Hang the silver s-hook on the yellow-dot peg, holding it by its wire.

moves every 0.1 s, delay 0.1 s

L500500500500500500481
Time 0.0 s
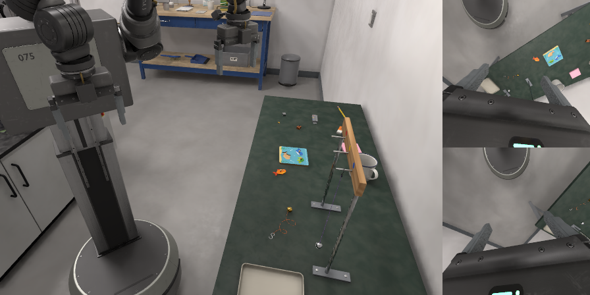C537 R431591381500600500586500552110e371490378 L514584454500600500586500552110e463500417

L501504497500502500500
L503510493500504500472
L506521486500508500500
L509531479500512500491
L511540473500515500500
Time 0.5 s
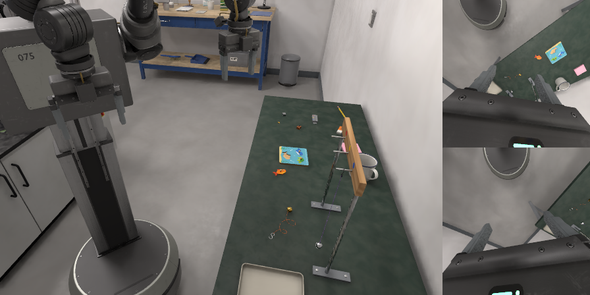C537 R431591382500600500586500552110e371490378 L516590450500600500589500545076e465503415

L512544470500516500491
L513545468500516500500
L513546468499516500491e513534481
L513547468499516499500e512534483
L513546469499515499491e510534484
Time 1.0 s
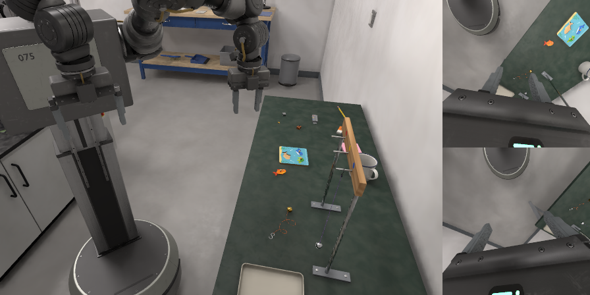C537 R431591381500600500586500552110e371490378 L522612435499600500598501519056e472520404

L513547468500516499500e509537485
L513546468500516500491
L513546468500515500500
L513546468499515499492
L513547468499516499500
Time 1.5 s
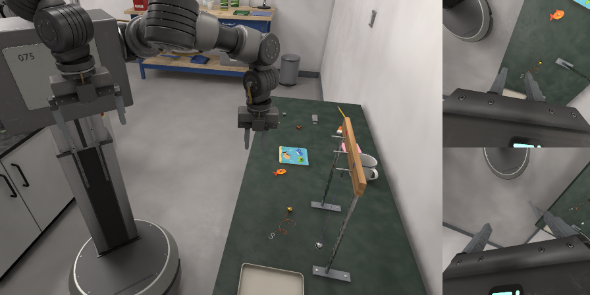C537 R431591381500600500586500552110e371490378 L528635419499600501600501492031e477538397

L513546468499516499491
L514546468499516499500
L514545468499516499500
L514547468500516499500
L513547468500516500500
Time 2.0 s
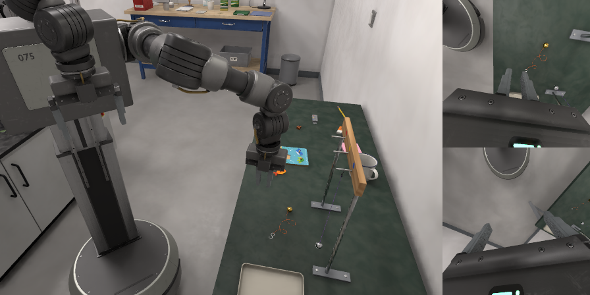C537 R431591381500600500586500552110e371490378 L535659403500600500594500465021e482557395

L513545470499515500500
L512544472499515499500
L511541477499513499500
L508539481499511499500
L507531486499506499500
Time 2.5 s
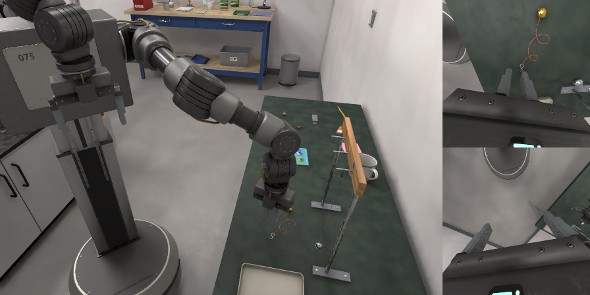C537 R431591381500600500586500552110e371490378 L540681390499600501582501443021e489576398

L504524490
L504514495
L501507498
hold
hold
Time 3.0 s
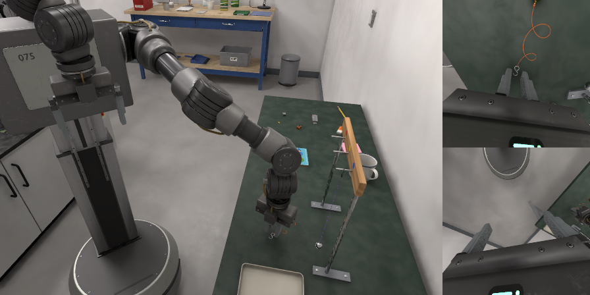C537 R431591381500600500586500552110e371490378 L542690386500600500580500440021e493586403

L500500500
hold
L500502500
L500503500
L499505500
L500505500
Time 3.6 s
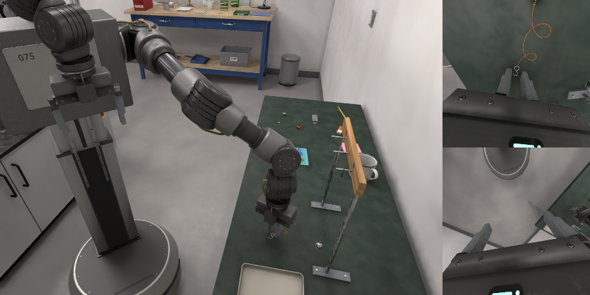C537 R431591381500600500586500552110e371490378 L542691386500600500580500440021e493586403

L500506500
L500506501
L499506500
L500504500
L500504500
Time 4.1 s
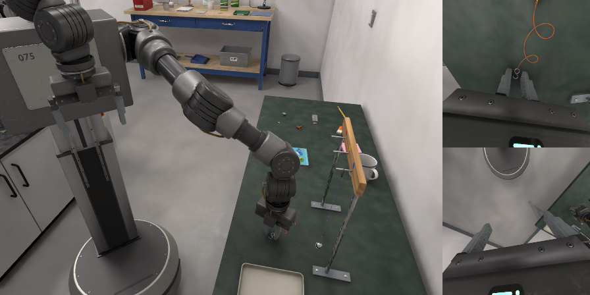C537 R431591381500600500586500552110e371490378 L542694386500600500580500440021e494589404

L500504500
L500500500
hold
hold
hold
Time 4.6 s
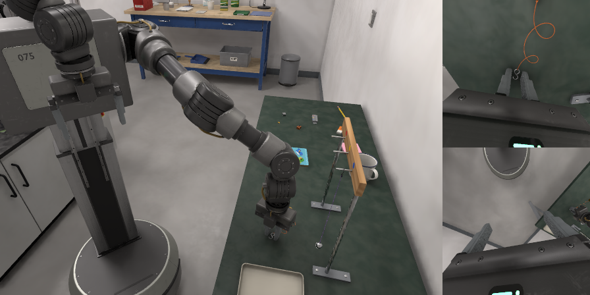C537 R431591381500600500586500552110e371490378 L542694386500600500580500440021e494589404

hold
hold
L499500500
hold
L498501500
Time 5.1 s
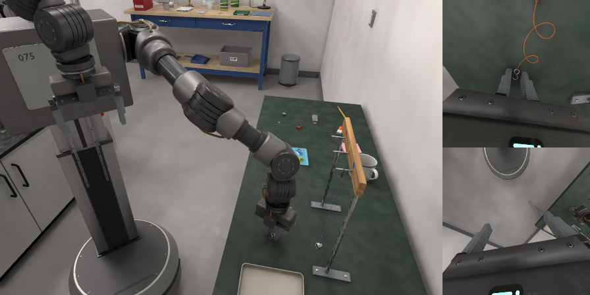C537 R431591381500600500586500552110e371490378 L542694386500600500580500440020e494589404

hold
L499501500500500500494
L499501500
hold
L500501500500500499494
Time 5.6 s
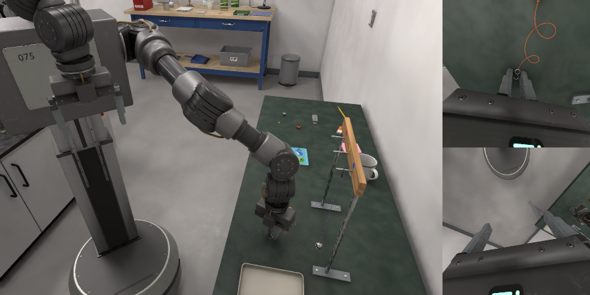C537 R431591381500600500586500552110e371490378 L541694386500600500580500440014e494589404

L500501500500500500495
L500501500500500500497
hold
L500501500500500500497
L500501500500500500497
L500501500500500500497
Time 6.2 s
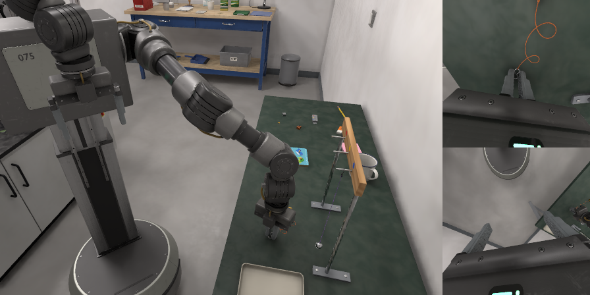C537 R431591381500600500586500552110e371490378 L541694386500600500580500440011e494589403

L501501500500500500497
L501501500500500500497
hold
L500501500500500499497
Le497504498
Le495510499
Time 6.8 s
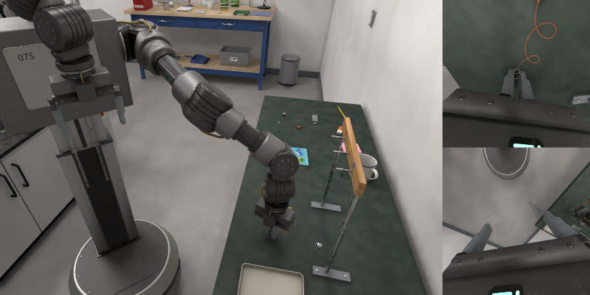C537 R431591381500600500586500552110e371490378 L541694386500600500580500440011e494589403

Le495514500
L501501500e496514501
L501500500501502500500e496511502
L500499500502504499500e496505499
L499497500504508498500
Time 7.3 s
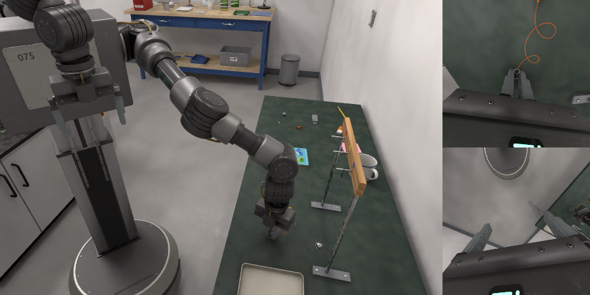C537 R431591381500600500586500552110e371490378 L542694386500600500580500440011e491594404

L499495501506513497500
L499493502507517497500
L499492502508518497500
L499489503508518497500
L500488504509518497500
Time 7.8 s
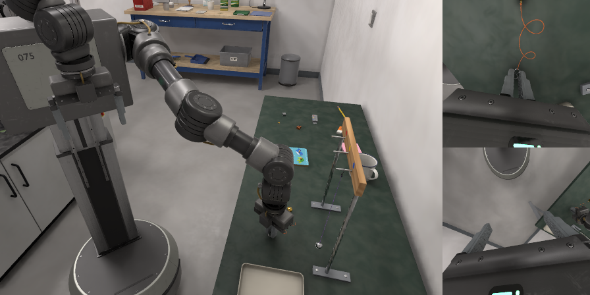C537 R431591381500600500586500552110e371490378 L541692387506599509564504423011e487595401

L501486505509518497500
L502486506510518497500
L504485508510518498500
L505484509510519498500
L506484510510518498500
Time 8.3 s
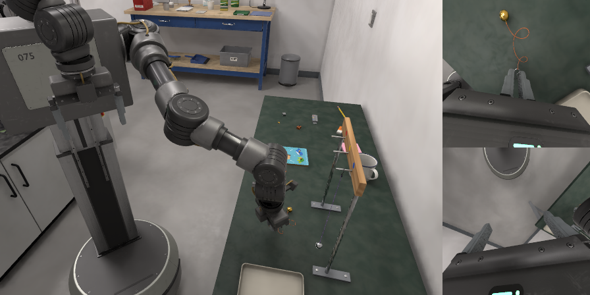C537 R431591381500600500586500552110e371490378 L542685389516596522537515408011e480594397

L505485509510518498500
L506484510511518499500
L505484510511518499500
L506484510512517499500
L506485510512517499500
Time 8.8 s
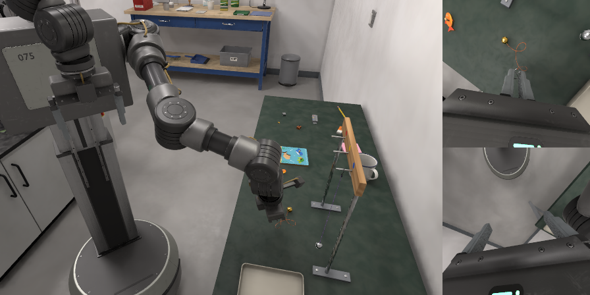C537 R431591381500600500586500552110e371490378 L545677394526591532507531405011e473596394

L507484510512517500500
L506483510512517500500
L506483510512517500500
L506484510513516500500
L506483509513516500500
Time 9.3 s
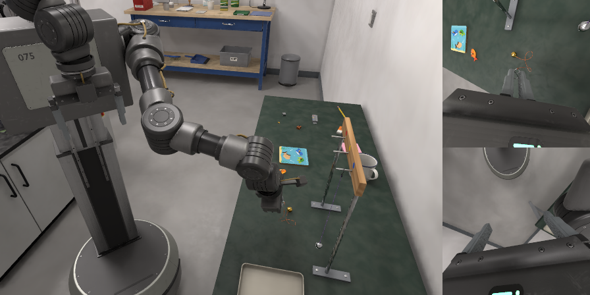C537 R431591381500600500586500552110e371490378 L548669399538583540480550415011e466599393

L506483509513516500500
L507483509513516500500
L507483509514515500500
L507483510515515500500e492516504
L507484509515514501500e493516506
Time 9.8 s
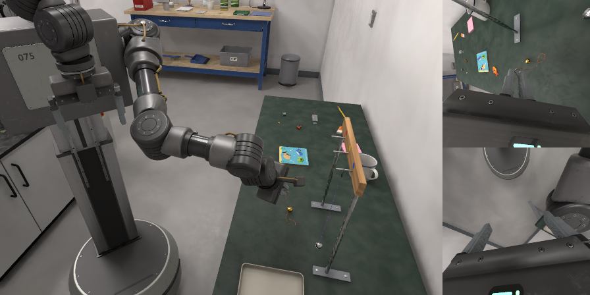C537 R431591381500600500586500552110e371490378 L551660404550574546459567438011e460604393

L507484509515514501500e494518507
L508482509515514501500e496521510
L507483509515514501500e497525513
L507482509516514500500e498524513
L507483508516513500500e498521512
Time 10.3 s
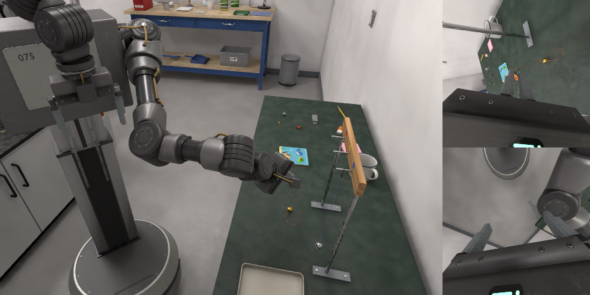C537 R431591381500600500586500552110e371490378 L555652408561562550446578469011e458614398

L506483507517512500500e499520512
L505484506517512501500e499518511
L505485505517512501500
L505485504517512500500
L504485503517511500500e498516512
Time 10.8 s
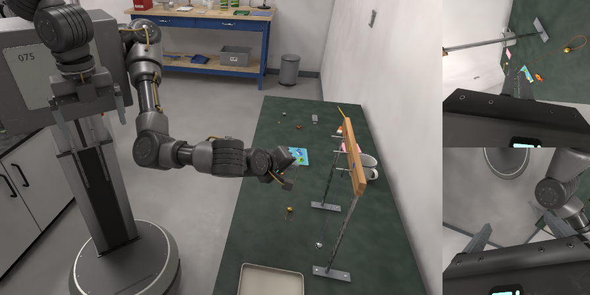C537 R431591381500600500586500552110e371490378 L558644411571548551442581505011e457623403

L503485503518510500500e499516513
L502486502518510500500
L502487501518510500500
L502487501519509500500
L501488500519508500500
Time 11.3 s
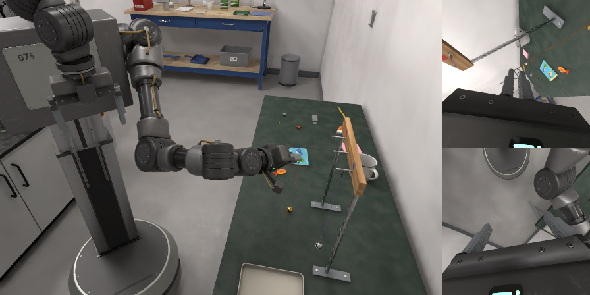C537 R431591381500600500586500552110e371490378 L560636412581533549446574540011e455631409

L501489500519508499500
L501489499519508499500
L501490499519507499500
L500490499520507499500
L500490498520506498500
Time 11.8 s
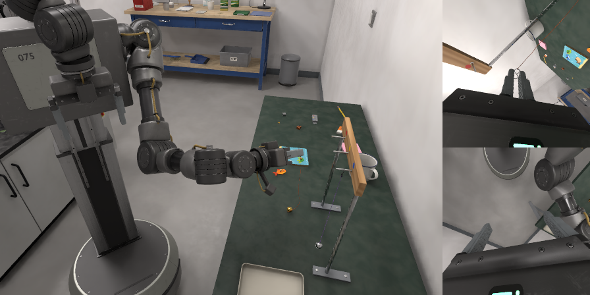C537 R431591381500600500586500552110e371490378 L560631412587516546453556569011e454637416

L500489498519506498500
L500486499518504498500
L500485499515507499497
L500489499509508500500
hold
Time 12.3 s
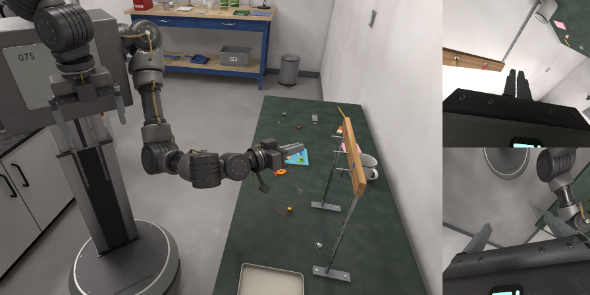C537 R431591381500600500586500552110e371490378 L560625411592500539463531587006e454644423

L500498500
L500500500
hold
L500500500
hold
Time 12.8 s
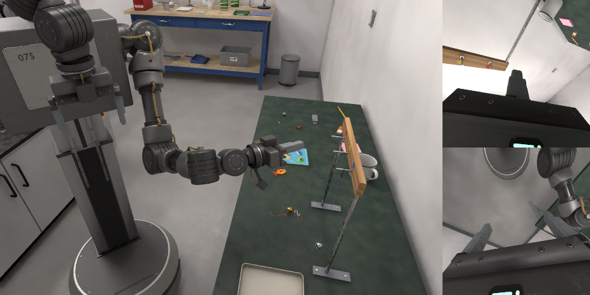C537 R431591381500600500586500552110e371490378 L560623411594499535467529590000e454645426

hold
hold
L500502499501502503507
L501505499503505505509
L502508499505508509500
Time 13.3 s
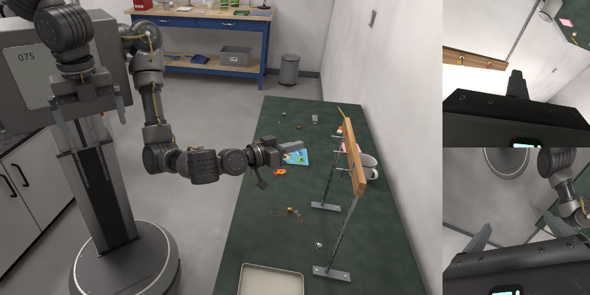C537 R431591381500600500586500552110e371490378 L560623411594500534467528590000e454646426

L503511500506511512506
L503513499507512514500
L502516499507512514504
L503519499507512514500
L504521500507512514504
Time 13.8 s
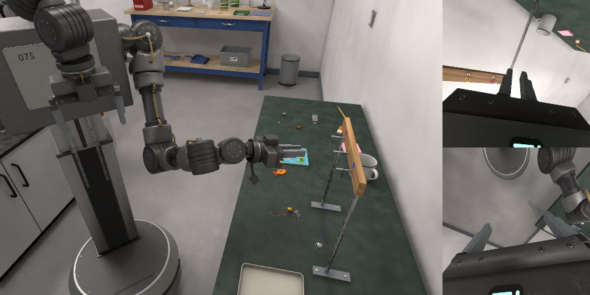C537 R431591381500600500586500552110e371490378 L561629411597517518480512597017e453648430

L504523500507512514500
L504525501507513514505
L504525501507513514500
L504526502507512514504
L503525501507512514500
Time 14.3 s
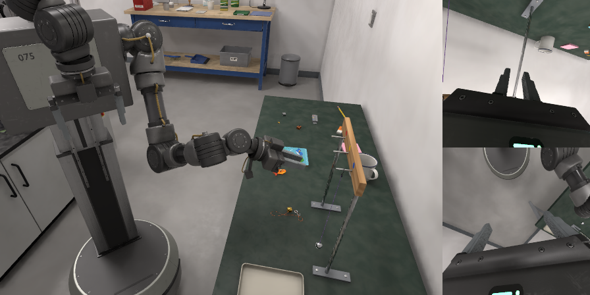C537 R431591381500600500586500552110e371490378 L564641411592539501500497600026e456650434

L503526501507512514504
L503525501507512514500
L503526502507512515505
L503525502507512515500
L502525502507512515504
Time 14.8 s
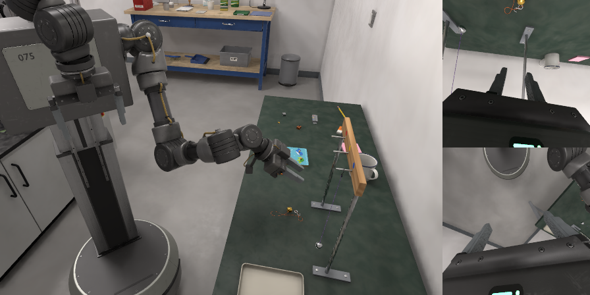C537 R431591381500600500586500552110e371490378 L565654411579560489523488597039e463650436

L502525502507512514500
L502525502507512514504
L502524502507512514500
L501523502507512515505e531492511
L500523502507513515500e533492517
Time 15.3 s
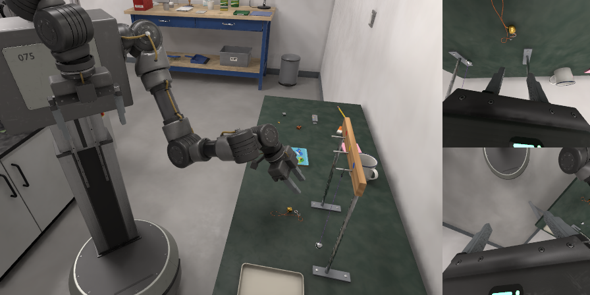C537 R431591381500600500586500552110e371490378 L566667412559579483546484588047e474647438

L500521502507513515504e534494521
L499520502507512514500e529493520
L498519503507512514500e524493516
L497519503507512514500e519492510
L497518503507512515500e517491505
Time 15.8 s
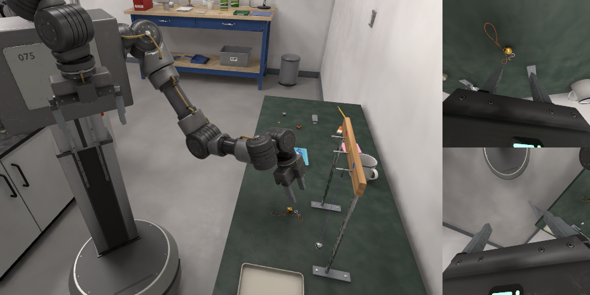C537 R431591381500600500586500552110e371490378 L566678413534593484567488574056e489643446

L497516502507512514500
L497514502506512514500
L497512501505510511500
L498508501503507508500
L499506501502503504500
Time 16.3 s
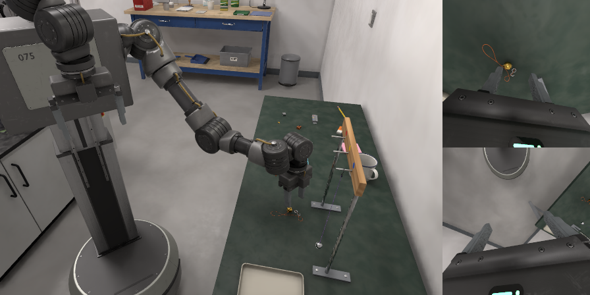C537 R431591381500600500586500552110e371490378 L565686414508599491582498558056e496637446

L500504500
L500503500500500500500
hold
hold
hold
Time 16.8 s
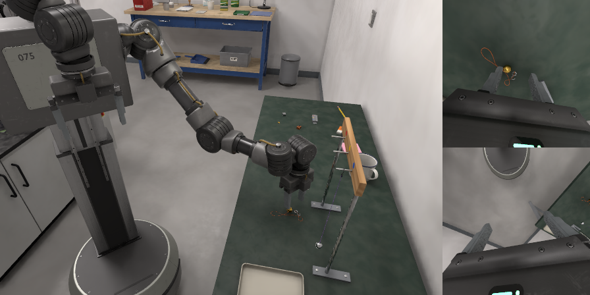C537 R431591381500600500586500552110e371490378 L565688415504600493583500555056e497636444

L502500501501503500494
L504501502503506501500
L504501503503505501500
L503502502503502501494
L502503502503501501500
L502505501503500502494
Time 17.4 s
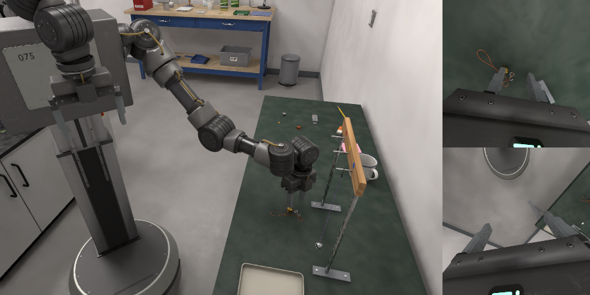C537 R431591381500600500586500552110e371490378 L566689416503600496586500550044e499634444

L500508500
L499509498502500501494
L497512497
L497514496501500500494
L497515496
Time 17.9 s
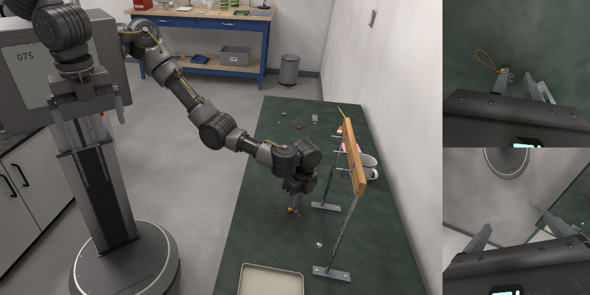C537 R430591382500600500586500552110e371490378 L566690415501600499587500550032e500631441

L498515495501500500494
hold
hold
hold
hold
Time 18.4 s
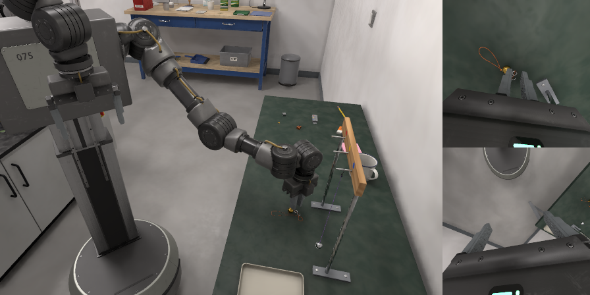C537 R430591382500600500586500552110e371490378 L566690413500600499586500550019e500630440

L498517501502500500500
L498520501
L502503499500500500500
hold
hold
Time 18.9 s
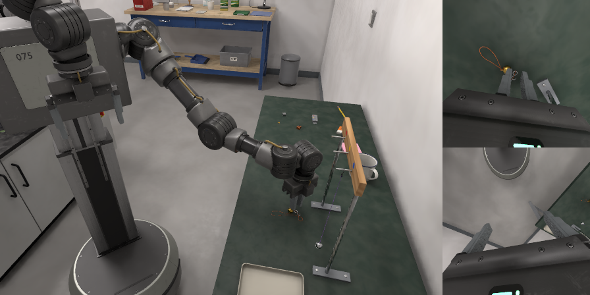C537 R430591382501600500586500552110e371490378 L566690413499600498586501550020e500630439

R501500500
hold
hold
hold
L501503500
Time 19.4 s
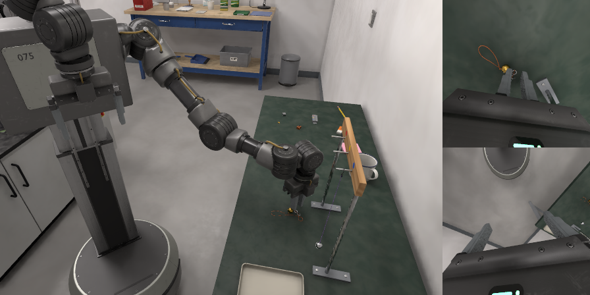C537 R431591381500600500586500552110e371490378 L567690413500600498586501550019e500630440

hold
hold
hold
hold
hold
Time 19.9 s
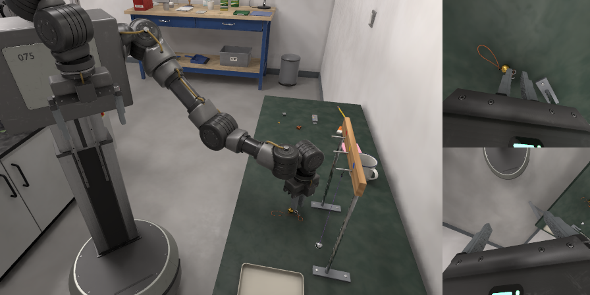C537 R431591381500600500586500552110e371490378 L567690413500600498586501551019e500630440

hold
L500500501
L502499503
L504499504
L505500505
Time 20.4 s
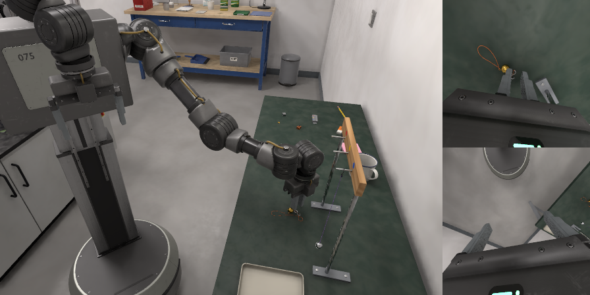C537 R431592381500600500586500552110e371490378 L567690413500600499586500550020e501630440

L504503504
L502506503
L500508501
L499508500
L500506500
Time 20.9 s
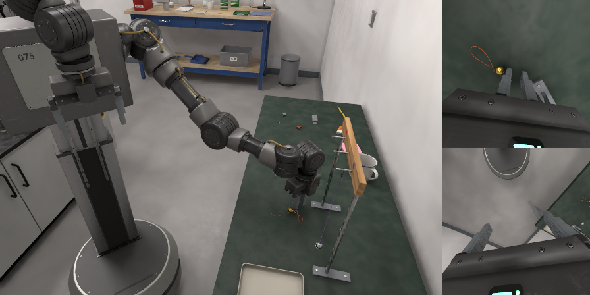C537 R431591381500600500586500552110e371490378 L569692415500600499586501551020e501630440

hold
hold
hold
L499499500
L497499499501500500500
L495499498502500501500
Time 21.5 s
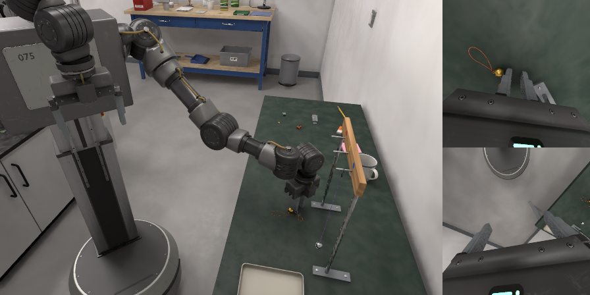C537 R431591381500600500586500552110e371490378 L569693415500600499586500550020e501630440

L494500497
L495500497
L495501498
L497501499
L498502499
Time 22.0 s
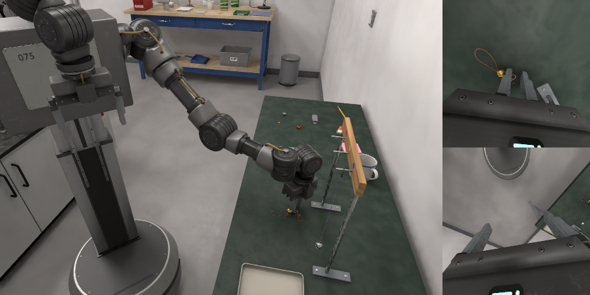C537 R431592381500600500586500552110e371490378 L566693414499600500586500550020e500630440

L499503499
L500503500
L500503500
L500504500
L500500500
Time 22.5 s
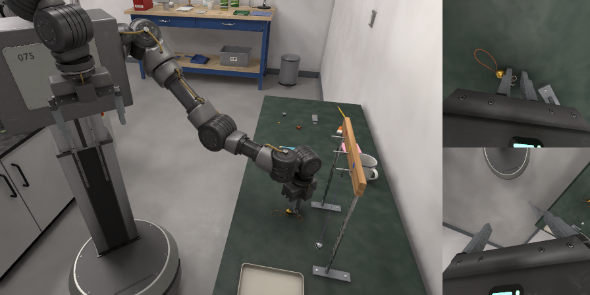C537 R431591381500600500586500552110e371490378 L566694413500600500586500551019e499631439

hold
hold
hold
hold
hold
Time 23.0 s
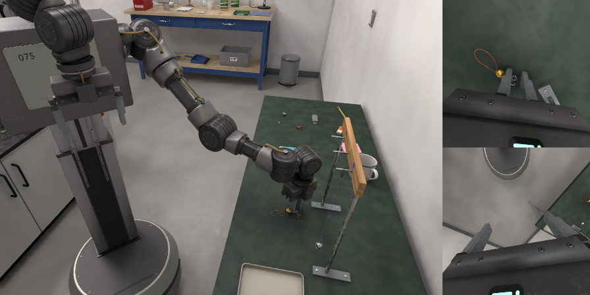C537 R431592381500600500586500552110e371490378 L566694413499600500586500551020e499631439

L502500496500501499500
L504500491
L504500489
L503500491
L501500494499500500500
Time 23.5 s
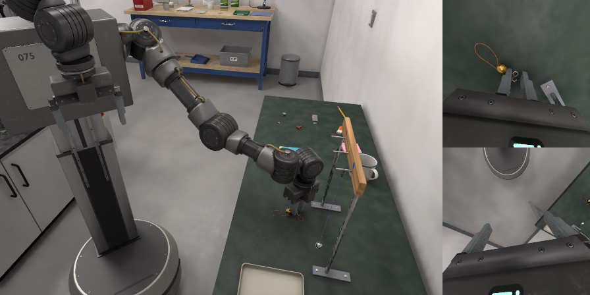C537 R431591381500600500586500552110e371490378 L567694410500600500587500550020e500628437

hold
hold
hold
L500501499500498500500
L500501499501496500494
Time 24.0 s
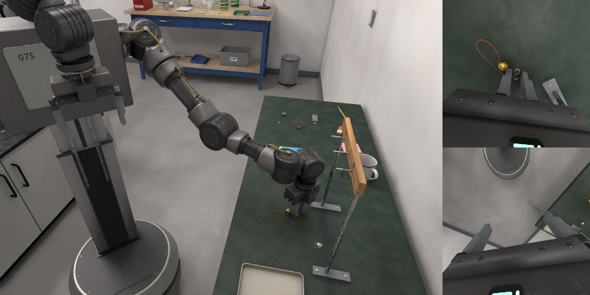C537 R431591381500600500586500552110e371490378 L567694409500600500587500550020e501628436

hold
hold
L501502500500500500495
hold
L501502500500500500497
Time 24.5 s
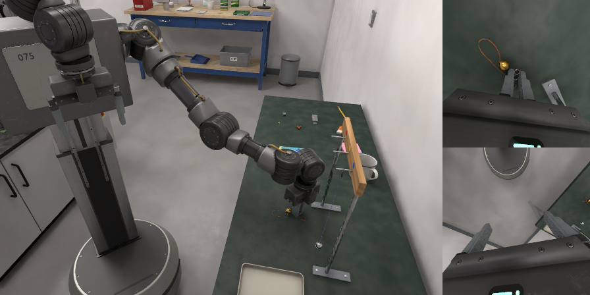C537 R431591381500600500586500552110e371490378 L567694409500600500585500553011e501627436

hold
L501502500500500500497
L500502500500500500497
L500502500500500499497
L500501500500500500497
L500501500500500500500
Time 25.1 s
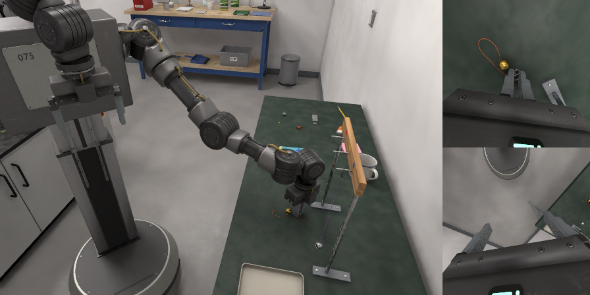C537 R431591381500600500586500552110e371490378 L568694409500600500585500553011e501627436

L500502500500500500497
L500501500500500500497
L500500500499499499500
L500496500498499497497
L500489500496498494500
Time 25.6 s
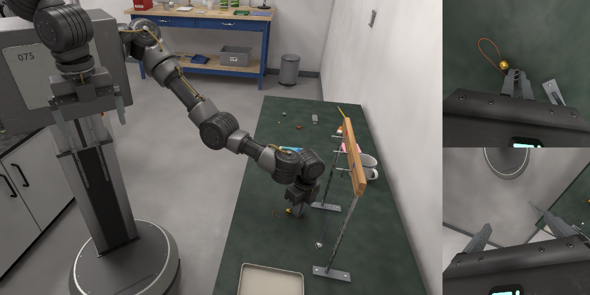C537 R431591381500600500586500552110e371490378 L568694409500600500585500553011e501627436

L500482500493497490500
L499476500490495487500
L497471500489495486500
L496466500489495485500
L495464499490495485500
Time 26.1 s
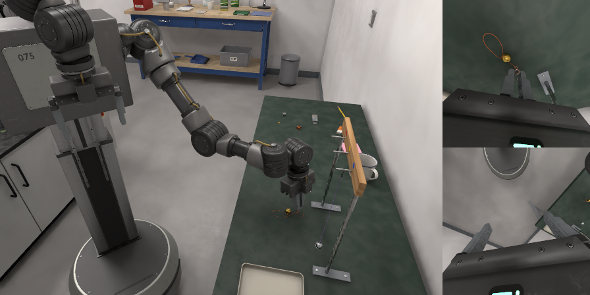C537 R431591381500600500586500552110e371490378 L567685409518597487580493559011e492638442

L495464499490495485500
L495465499490495484500
L495464499490495484500
L494464498491495484500
L495464499491495484500
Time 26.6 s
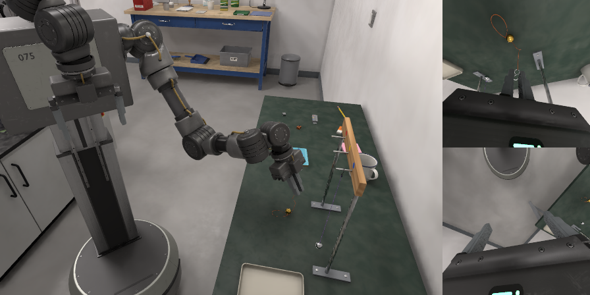C537 R431592381500600500586500552110e371490378 L565667409545585474572483568011e483647450

L495465499491495483500
L495464499491495483500
L494465499492494483500e469509490
L495466499493494483500e466509492
L496468500493494482500e462509493
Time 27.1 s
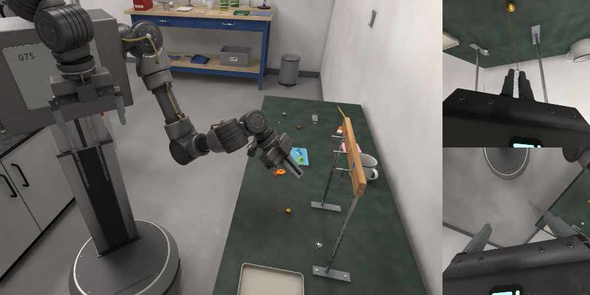C537 R431592381500600500586500552110e371490378 L562650408569565467560476576011e471652448

L496471500493494482500
L496473500493495482500
L497475499493495481500
L498478499493495481500
L498481499493495481500
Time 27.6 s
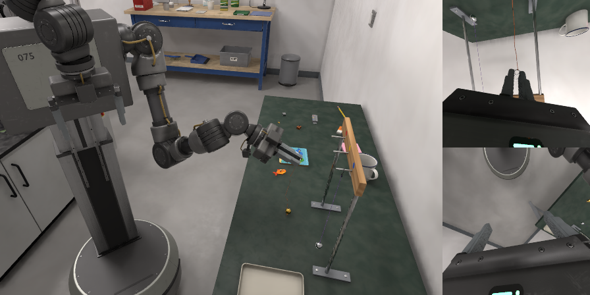C537 R431592381500600500586500552110e371490378 L560636408587537469543469585011e456657449

L498482500494495481500
L498483499495496482497
L498484499495496483497
L498484500494497488497
L499485501493498494497
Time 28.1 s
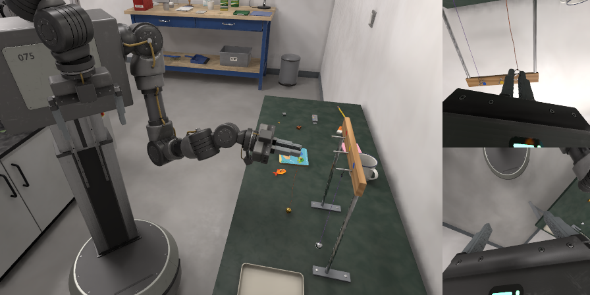C537 R431591381500600500586500552110e371490378 L559627408596506474526467591011e450660456

L502486497492499500497
L506487489492500502497
L509488482491500502500
L511488479491500502500
L511490479491500502500
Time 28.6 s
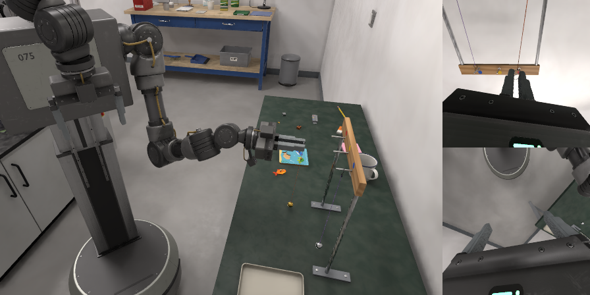C537 R431591381500600500586500552110e371490378 L561620405597500476524479595011e451658450

L510491480492501502500
L509492480492501502500
L509492480492500502500
L510494480493500502500
L510495479495500501500
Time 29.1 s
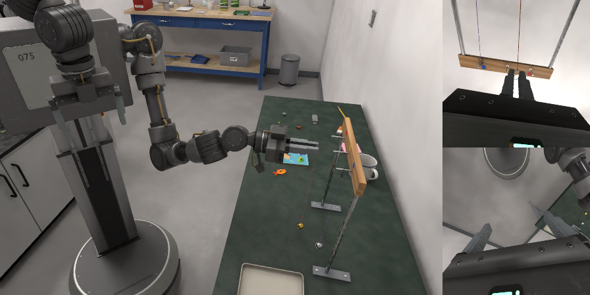C537 R431591381500600500586500552110e371490378 L566615394597500475524495597011e456653440

L508497484497500501500
L503499491
hold
hold
L500499501
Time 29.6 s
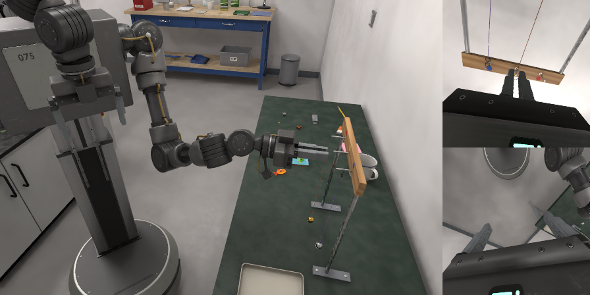C537 R431592381500600500586500552110e371490378 L569614388597500476524500597011e459650434

hold
hold
hold
hold
hold
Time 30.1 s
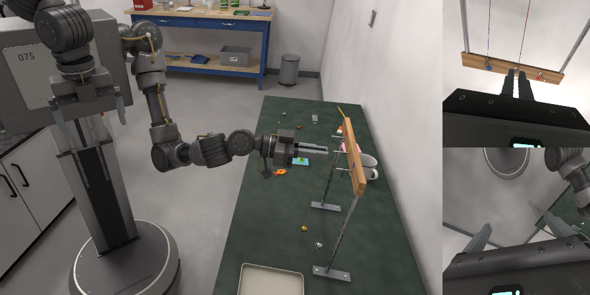C537 R431592381500600500586500552110e371490378 L570614388597500476524500597011e459650434

hold
hold
hold
hold
hold
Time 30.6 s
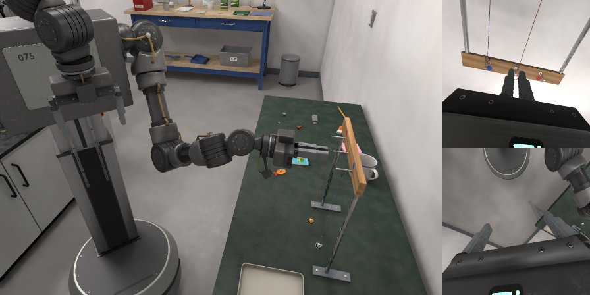C537 R431592381500600500586500552110e371490378 L570614388597500476524500597011e459650434

hold
hold
L503499500
L505499499
L508499498
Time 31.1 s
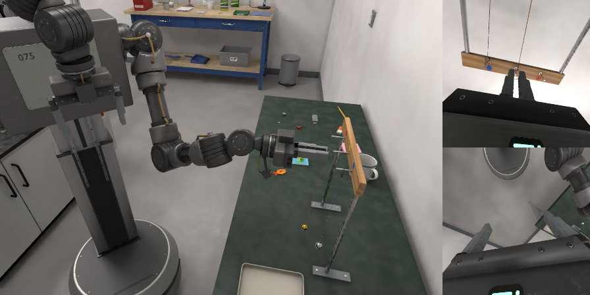C537 R431592381500600500586500552110e371490378 L570614388597500476524500597011e459650434

L508499498
L508499498
L508499498
L509500498
L509500498
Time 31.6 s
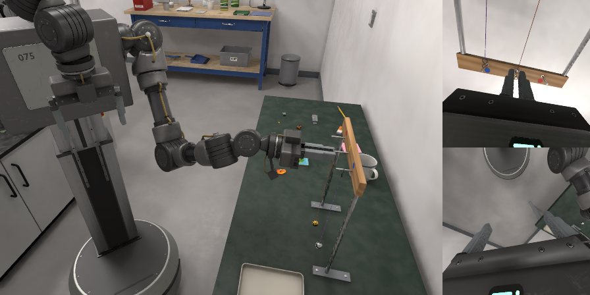C537 R431592381500600500586500552110e371490378 L574614387597500476524500597011e463648434

L508501498
L506501499
L503501499
L501500500
hold
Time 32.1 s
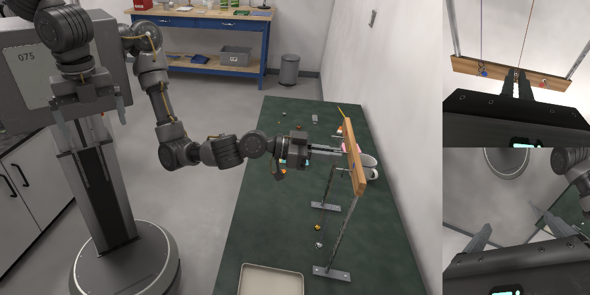C537 R431592381500600500586500552110e371490378 L577614386597500476524500597011e466647434

hold
hold
hold
L500500500
hold
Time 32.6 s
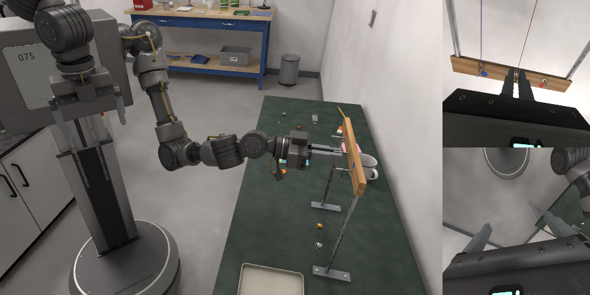C537 R431592381500600500586500552110e371490378 L578614386597500476524500597011e466647434

hold
hold
hold
hold
hold
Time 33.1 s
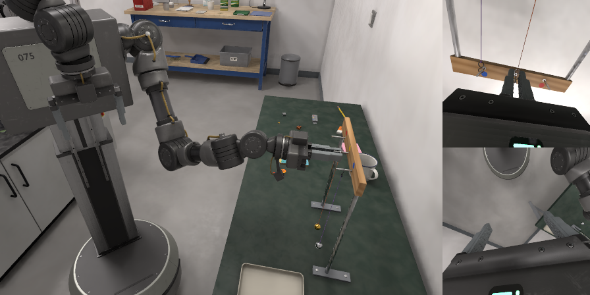C537 R431592381500600500586500552110e371490378 L578614386597500476524500597011e466647434

hold
hold
hold
hold
hold
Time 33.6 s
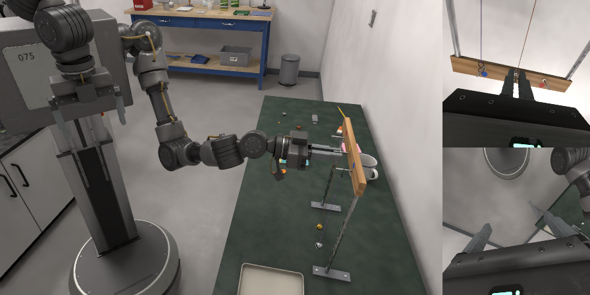C537 R431592381500600500586500552110e371490378 L578614386597500476524500597011e466647434

hold
hold
hold
hold
hold
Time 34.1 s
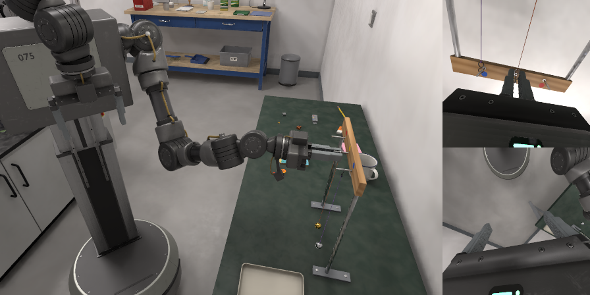C537 R431592381500600500586500552110e371490378 L578614386597500476524500597011e466647434

hold
hold
hold
hold
hold
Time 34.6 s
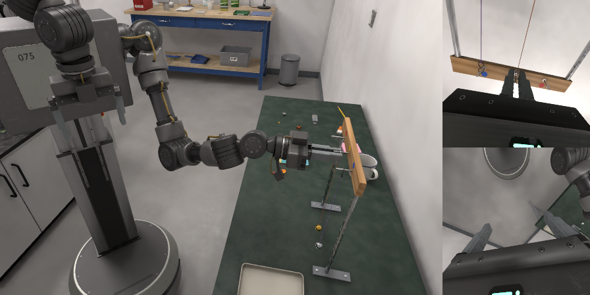C537 R431592381500600500586500552110e371490378 L578614386597500476524500597011e466647434

hold
hold
L500500500500500500513
hold
hold
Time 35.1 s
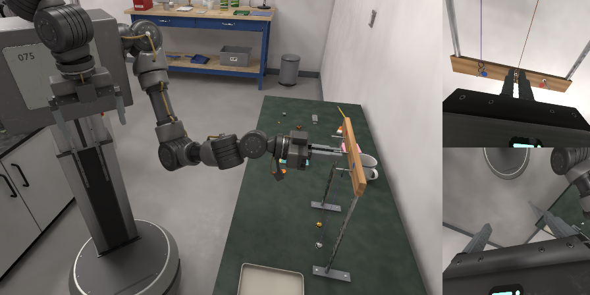C537 R431592381500600500586500552110e371490378 L578614386597500476524500597011e466647434

hold
L499500500
L496500501
L492500502
L484499504
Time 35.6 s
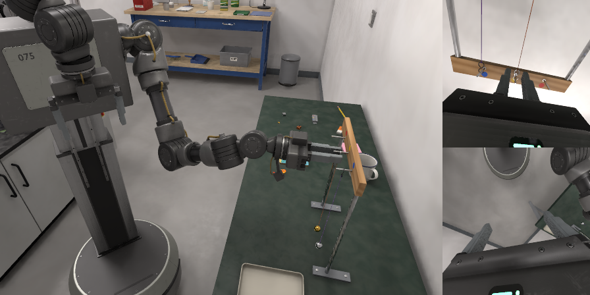C537 R431592381500600500586500552110e371490378 L577614386597500476524500597024e465648434

L476499506
L468500508
L466500508
L469500507
L476499506
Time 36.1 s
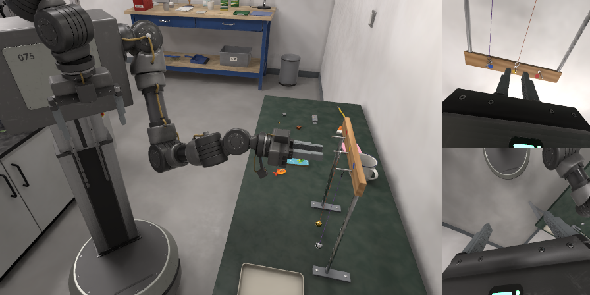C537 R431592381500600500586500552110e371490378 L565614389597500475525500597024e455651435

L486499504
hold
hold
hold
hold
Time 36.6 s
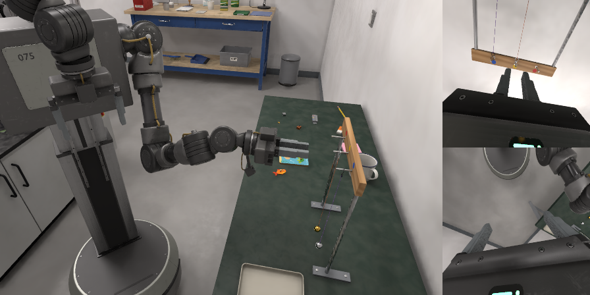C537 R431592381500600500586500552110e371490378 L558614391597500476524500597024e449652436

hold
hold
hold
hold
hold
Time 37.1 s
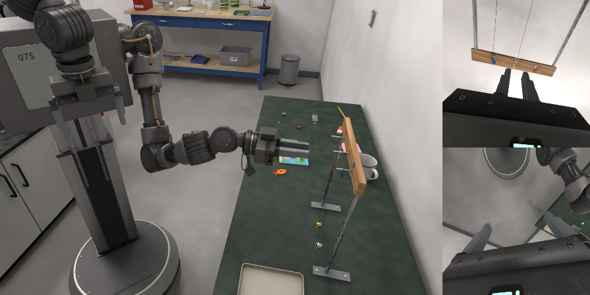C537 R431592381500600500586500552110e371490378 L558614391597500476524500597024e449652436

hold
hold
hold
hold
hold
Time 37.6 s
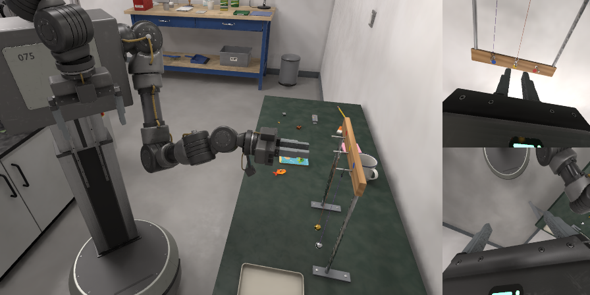C537 R431592381500600500586500552110e371490378 L558614391597500476524500597024e449652436

hold
hold
hold
hold
hold
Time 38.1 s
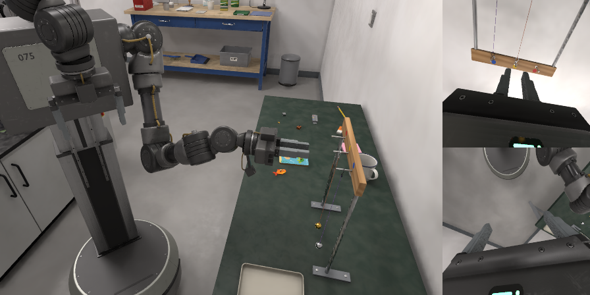C537 R431592381500600500586500552110e371490378 L558614391597500476524500597024e449652436

hold
hold
hold
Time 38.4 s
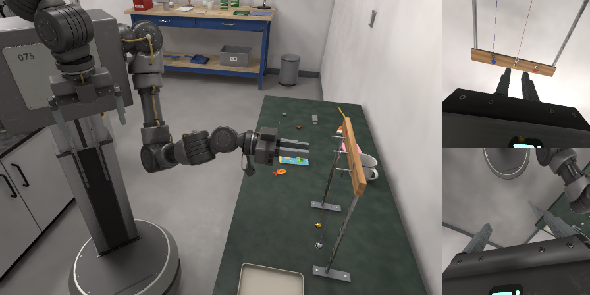C537 R431592381500600500586500552110e371490378 L558614391597500476524500597024e449652436

hold
hold
hold
hold
hold
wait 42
done
